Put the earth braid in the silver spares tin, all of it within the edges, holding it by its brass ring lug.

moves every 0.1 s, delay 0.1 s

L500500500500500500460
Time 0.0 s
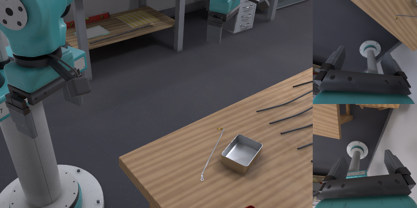C536 R458588363501600500446500416094 L549600472500600501446500416094

L500502495500499499460
L500506486499498498460
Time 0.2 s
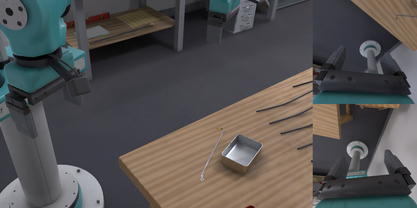C536 R458588363501600500446500416094 L549600471500600501446500416088

L500512475498497496461
L501517466497496494500
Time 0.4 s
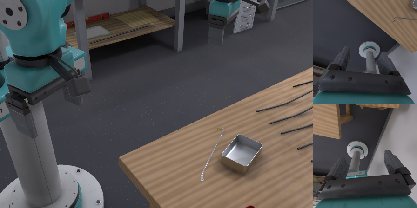C536 R458588363501600500446500416094 L549601467502600500448500415070

L500521461497495493500
L500524459496494493500
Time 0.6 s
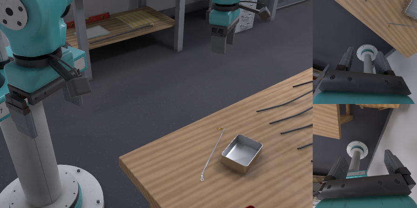C536 R458588363501600500446500416094 L549605459507600498450501413052

L501526460496494493500
L501529461496494492500
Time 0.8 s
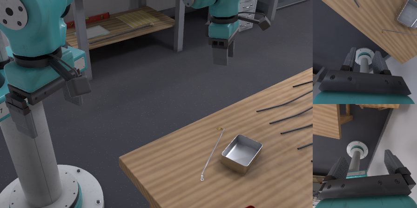C536 R458588363501600500446500416094 L549611451512599495455501411044

L501532464496495492500
L500535466496495492500
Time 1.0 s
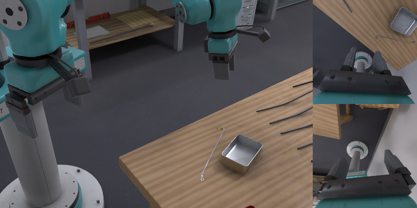C536 R458588363501600500446500416094 L549617443518598493459501409044

L500538472496494493500
L501539479496494493500
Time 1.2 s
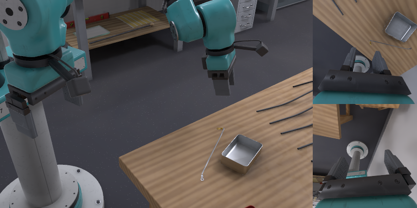C536 R458588363501600500446500416094 L549625435524597492462501407044

L501536487497496494500
L501529493497497495500
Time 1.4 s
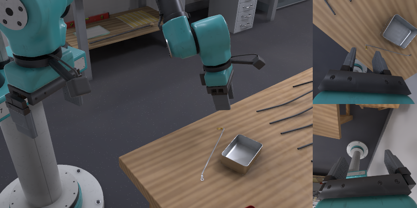C536 R458588363501600500446500416094 L549634431529595491466501406044

L501517498498498497500
L500507500
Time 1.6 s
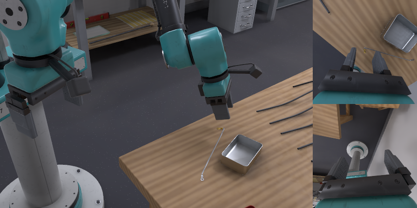C536 R458588363501600500446500416094 L549639430532594490468500405044

hold
hold
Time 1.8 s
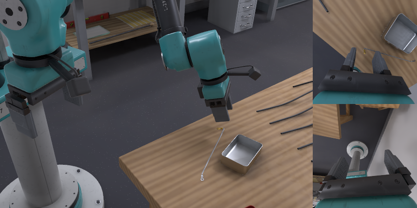C536 R458588363501600500446500416094 L549640430532594489468500405044

L500501500500500500471
L503508499
L505516497
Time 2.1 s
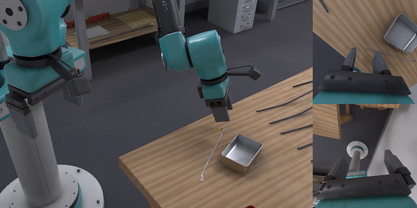C536 R458588363501600500446500416094 L549640430532594489468500405044

L506519497
L506517497
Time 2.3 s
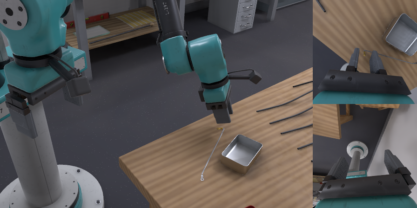C536 R458588363501600500446500416094 L550643430532594489468500405026

L505514498
L503509499
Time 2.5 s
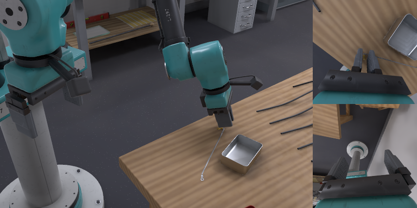C536 R458588363501600500446500416094 L552647429532594489469500405015

L502507499
L502505499
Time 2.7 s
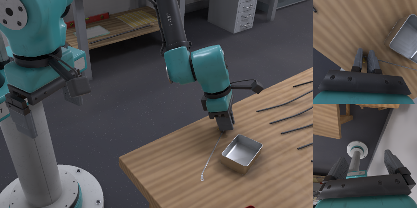C536 R458588363501600500446500416094 L552649429532594489468500405015

hold
hold
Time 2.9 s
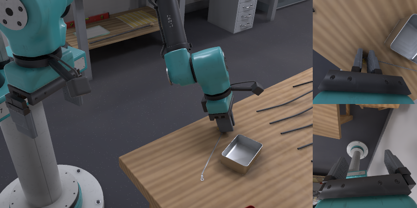C536 R458588363501600500446500416094 L552650429532594489468500405015

hold
L501502500500500499485
hold
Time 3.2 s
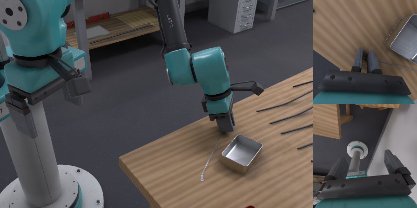C536 R458588363501600500446500416094 L552650429532594490469500405015

hold
hold
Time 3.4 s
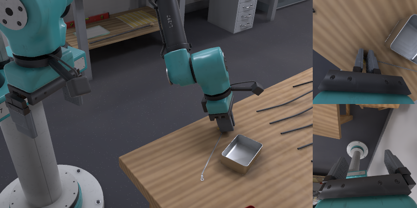C536 R458588363501600500446500416094 L553650429533594490469500405007

hold
hold
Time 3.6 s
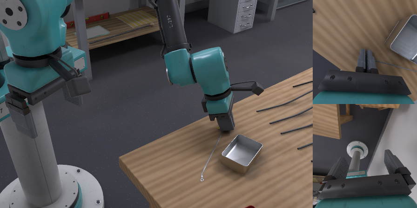C536 R458588363501600500446500416094 L553650429533594490468500405003

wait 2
L499495498
L498487494
L495478487
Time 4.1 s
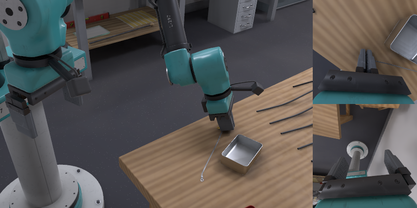C536 R458588363501600500446500416094 L552650428533594490469500405003

L491474479
L488470472
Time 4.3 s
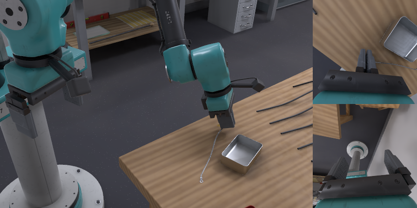C536 R458588363501600500446500416094 L552645426533594489468500405003

L485468467500499500500
L484468464
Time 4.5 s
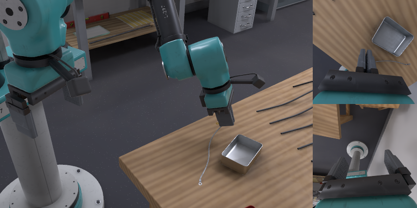C536 R458588363501600500446500416094 L549639420533594489469500405003

L484468463
L485468463
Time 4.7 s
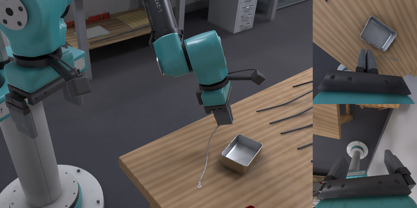C536 R458588363501600500446500416094 L545632412533594490469500405003

L485468464
L484468464
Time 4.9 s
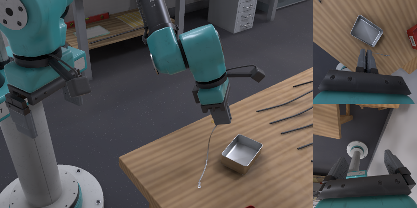C536 R458588363501600500446500416094 L542625404533594490469500405003

L485467465500499500500
L487466469
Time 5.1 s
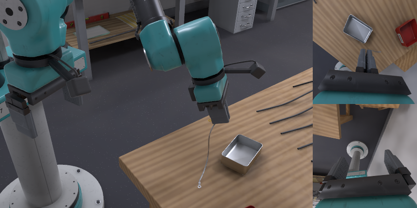C536 R458588363501600500446500416094 L538618396533594490469500405003

L489467475
L493471483
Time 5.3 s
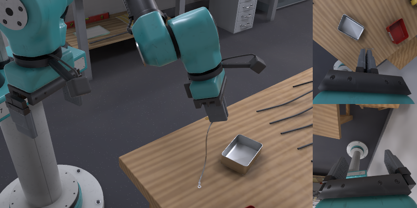C536 R458588363501600500446500416094 L535610389533594490470500405003

L497475491500499500500
L501477499499496500500
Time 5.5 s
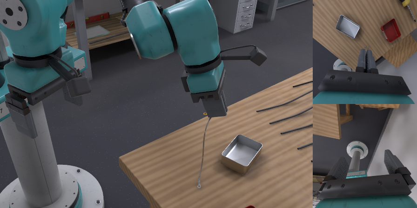C536 R458588363501600500446500416094 L534603385533594490470500405003

L505476505499492499500
L508477509499487499500
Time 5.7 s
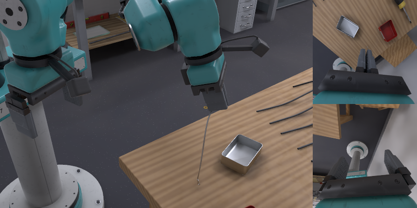C536 R458588363501600500446500416094 L534598385533594490473500404003

L510479511499483499500
L514484515499481499500
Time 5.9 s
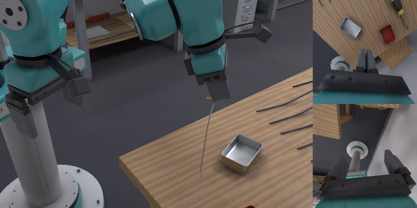C536 R458588363501600500446500416094 L535593387535594493482499402003

L516491517498481499500
L520496518498480499500
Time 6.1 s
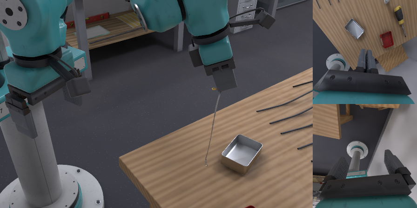C536 R458588363501600500446500416094 L538589390536593497496498400003

L521498519498481499500
L520501519498481500500
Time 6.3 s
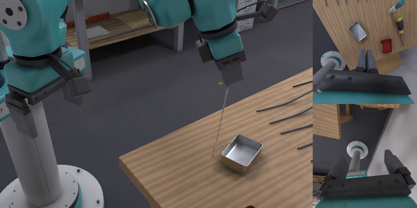C536 R458588363501600500446500416094 L542588394537593501511496401003

L517501517498481500500
L513501513498481499500
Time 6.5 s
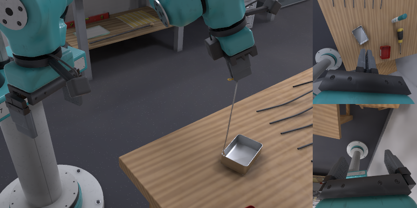C536 R458588363501600500446500416094 L547588398537593505525495403003

L510500511498482499500
L508500509499485500500
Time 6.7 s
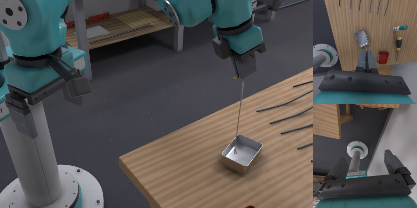C536 R458588363501600500446500416094 L550588401536593508539493408003

L506500506499489500500
L502501502499494500500
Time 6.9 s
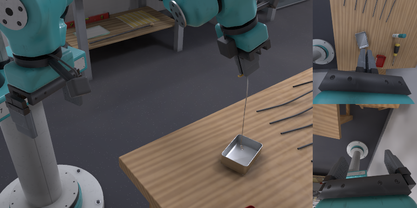C536 R458588363501600500446500416094 L552588403535593512549492413003

L500500501
L500500500
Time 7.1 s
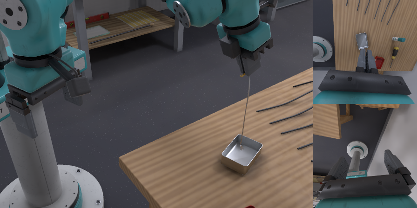C536 R458588363501600500446500416094 L552588403534593513554491416003

hold
hold
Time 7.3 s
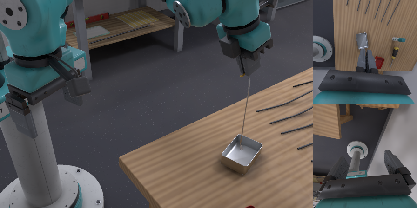C536 R458588363501600500446500416094 L552588403534593513554491416003

hold
hold
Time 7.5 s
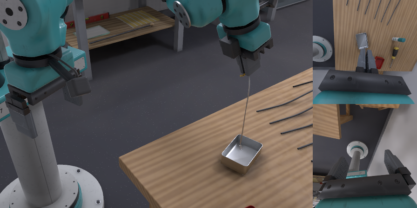C536 R458588363501600500446500416094 L552589403534593513554491416003

hold
hold
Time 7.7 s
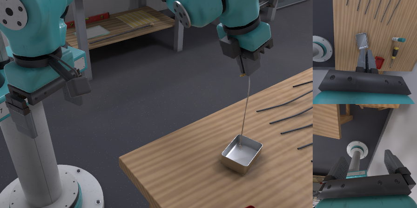C536 R458588363501600500446500416094 L552589403534593513554491416003

L498508500502501502500
L495518500504502504500
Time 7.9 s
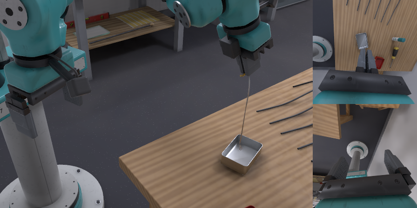C536 R458588363501600500446500416094 L552588403534593513554491416003

L493526500504503504500
L493526501503503502500
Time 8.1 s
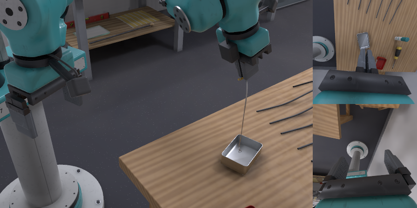C536 R458588363501600500446500416094 L551592403532594515553495415003

L500520510502503502500
L508512520
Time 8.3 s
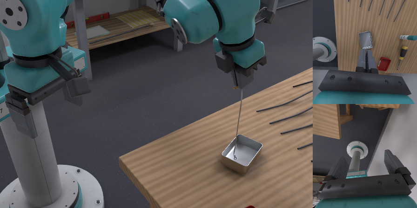C536 R458588363501600500446500416094 L550598404531594516551498414003

L512509525500502501500
L510510522500503500500
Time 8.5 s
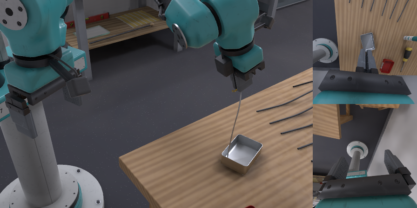C536 R458588363501600500446500416094 L551601408530594517550500413003

L509512519500503500500
L507515514500503500500
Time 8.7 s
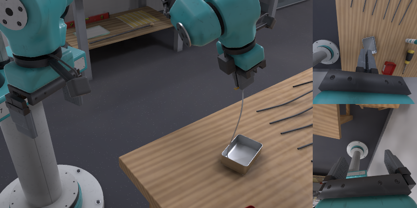C536 R458588363501600500446500416094 L554603413530594516548500412003

L505517508500503500500
L502519503500502500500
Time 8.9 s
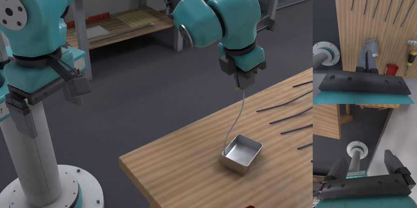C536 R458588363501600500446500416094 L555606416530594515546500411003

L499521498500502500500
L498522493500503500500
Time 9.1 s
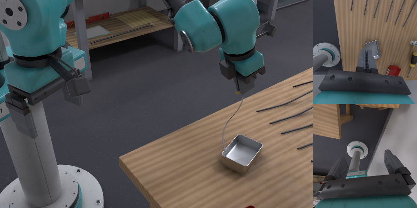C536 R458588363501600500446500416094 L556610417531594515544500410003

L497524489500503500500
L496524486500503500500
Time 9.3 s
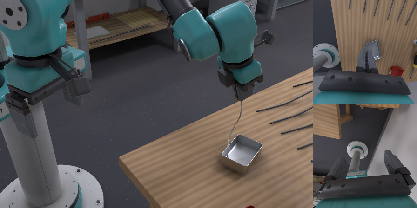C536 R458588363501600500446500416094 L555615416531594514542500409003

L494525482500503500500
L494524479
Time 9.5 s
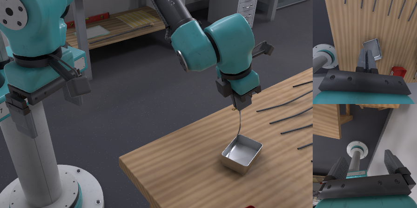C536 R458588363501600500446500416094 L555621413531594514540500408003

L494523480500502500500
L496523482500503500500
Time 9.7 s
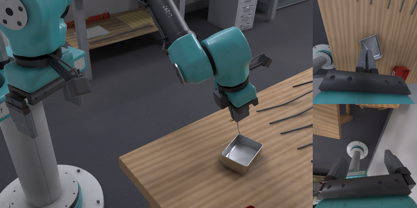C536 R458588363501600500446500416094 L553626408531594513539500408003

L502522485500503499500
L508522488500503499500
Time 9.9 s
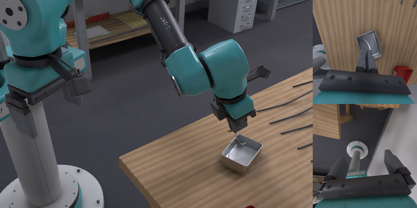C536 R458588363501600500446500416094 L552631404531594513537500407003

L511522492499503500500
L510522495499503500500
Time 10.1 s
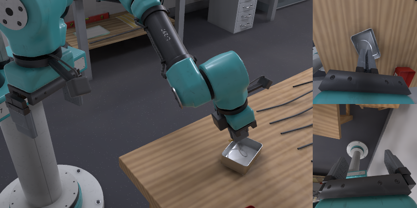C536 R458588363501600500446500416094 L554636401532594512535500406003

L506523497500503500500
L502521498
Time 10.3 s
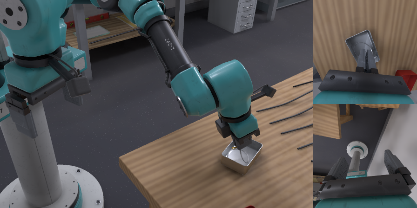C536 R458588363501600500446500416094 L556641400532594511533500406003

L501516499500502500500
L500510500500503500500
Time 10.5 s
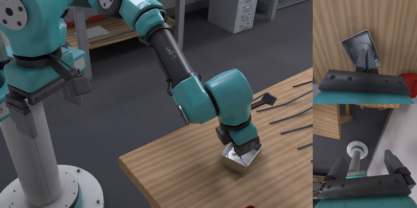C536 R458588363501600500446500416094 L556645400532594511531500405003

L500506501
hold
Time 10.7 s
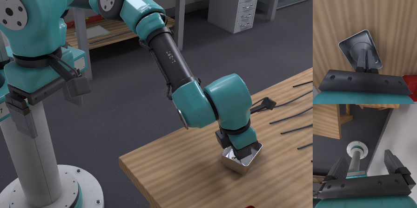C536 R458588363501600500446500416094 L556648400533594510529500404003

hold
hold
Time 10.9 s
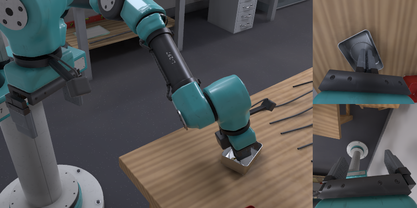C536 R458588363501600500446500416094 L557648400533594510529500404003

hold
hold
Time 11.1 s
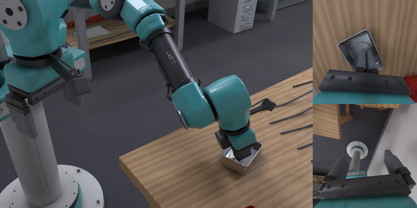C536 R458588363501600500446500416094 L557648400533594510529500404003

hold
hold
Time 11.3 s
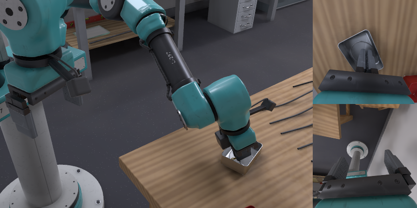C536 R458588363501600500446500416094 L556648400533594510529500404003

hold
hold
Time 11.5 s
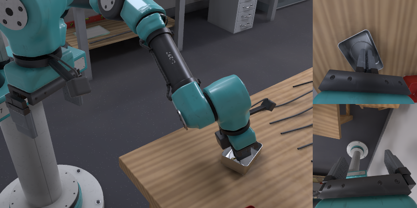C536 R458588363501600500446500416094 L556648400533594510529500404003

hold
hold
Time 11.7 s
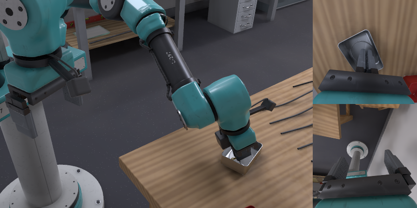C536 R458588363501600500446500416094 L556648400533594510529500404003

hold
hold
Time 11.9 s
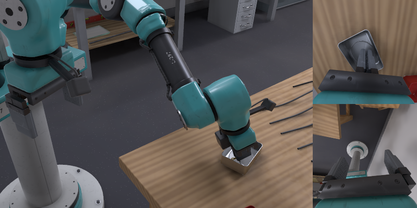C536 R458588363501600500446500416094 L556648400533594510529500404003

hold
hold
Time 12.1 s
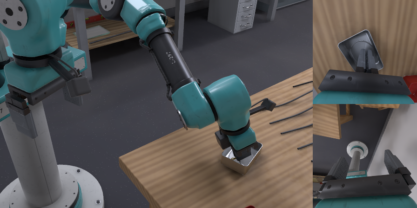C536 R458588363501600500446500416094 L556648400533594510529500404003

hold
hold
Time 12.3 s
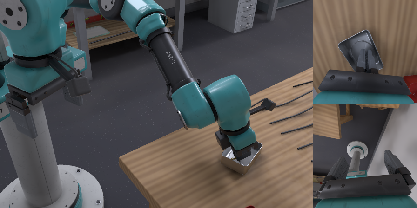C536 R458588363501600500446500416094 L556648400533594510529500404003

hold
hold
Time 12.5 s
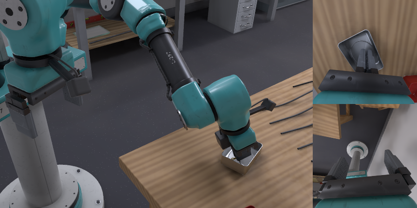C536 R458588363501600500446500416094 L556648400533594510529500404003

hold
hold
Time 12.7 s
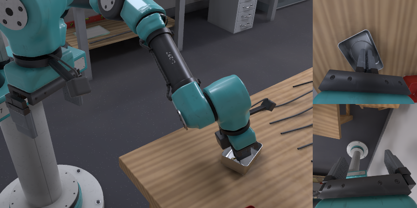C536 R458588363501600500446500416094 L556648400533594510529500404003

hold
hold
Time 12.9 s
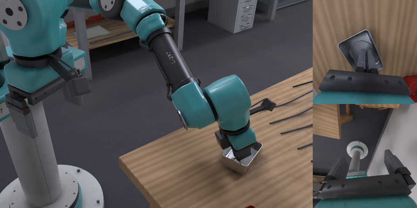C536 R458588363501600500446500416094 L556648400533594510529500404003

hold
hold
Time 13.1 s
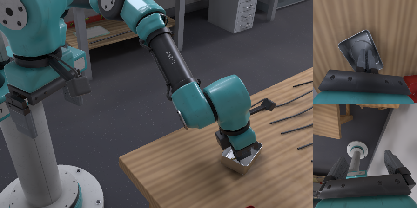C536 R458588363501600500446500416094 L556648400533594510529500404003

L500500500500500500511
hold
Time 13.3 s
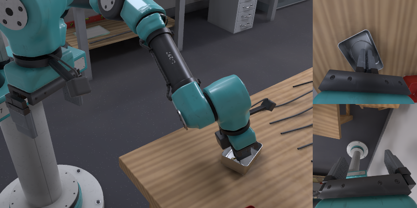C536 R458588363501600500446500416094 L556648400533594510529500404003

hold
hold
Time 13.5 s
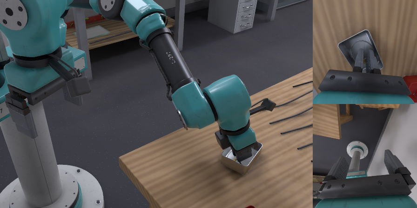C536 R458588363501600500446500416094 L556648400533594510529500404014

hold
L500496500
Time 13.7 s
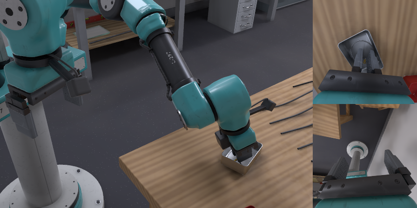C536 R458588363501600500446500416094 L556648400533594510529500404014

L500490500
L500481500
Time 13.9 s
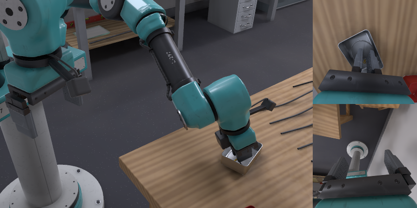C536 R458588363501600500446500416094 L556648400533594510529500404014

L499473500
L497465503
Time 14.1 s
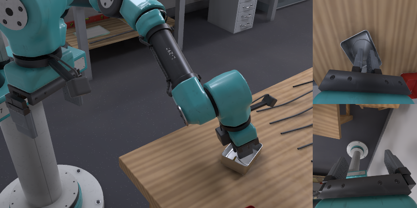C536 R458588363501600500446500416094 L556644400533594510529500404014

L494461506
L490462510
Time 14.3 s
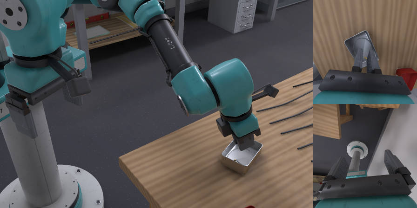C536 R458588363501600500446500416094 L556637400533594510529500404014

L486466513
L485473515
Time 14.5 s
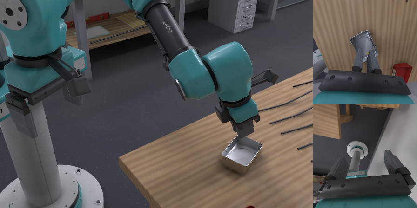C536 R458588363501600500446500416094 L554628402533594510529500404014

L487482513
L492490508
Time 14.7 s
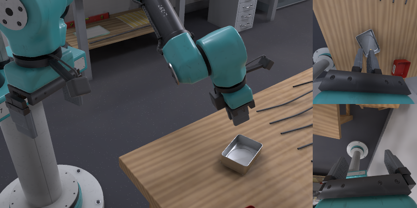C536 R458588363501600500446500416094 L551622406533594510529500404014

hold
L499500500
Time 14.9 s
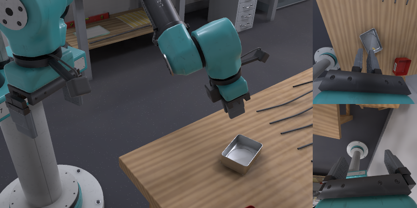C536 R458588363501600500446500416094 L549619408533594510529500404014

hold
hold
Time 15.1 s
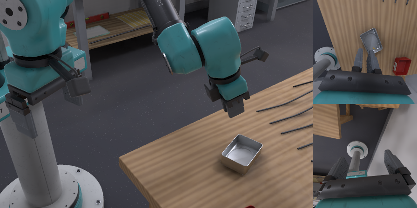C536 R458588363501600500446500416094 L549619408533594510529500404014

hold
hold
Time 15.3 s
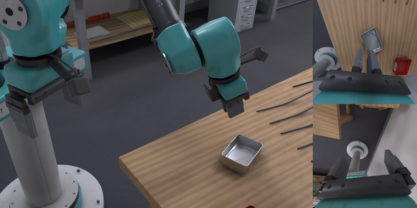C536 R458588363501600500446500416094 L548619408533594510529500404014

hold
hold
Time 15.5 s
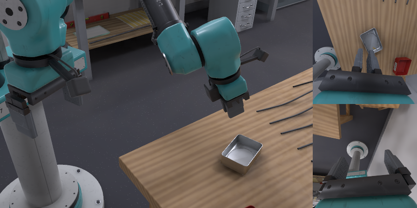C536 R458588363501600500446500416094 L548619408533594510529500404014

hold
hold
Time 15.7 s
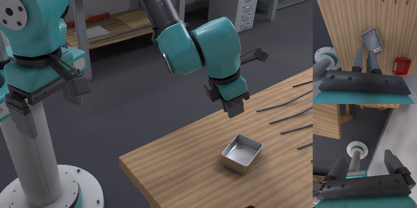C536 R458588363501600500446500416094 L548619408533594510529500404014

hold
hold
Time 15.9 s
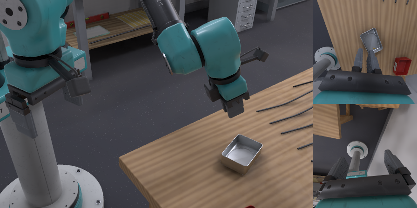C536 R458588363501600500446500416094 L548619408533594510529500404014

hold
hold
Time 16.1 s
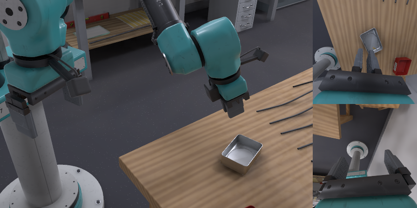C536 R458588363501600500446500416094 L548619408533594510529500404014

hold
hold
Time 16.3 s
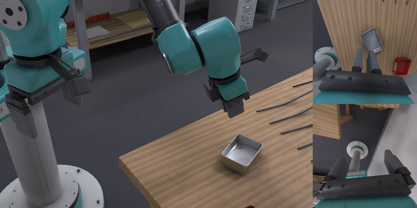C536 R458588363501600500446500416094 L548619408533594510529500404014

done
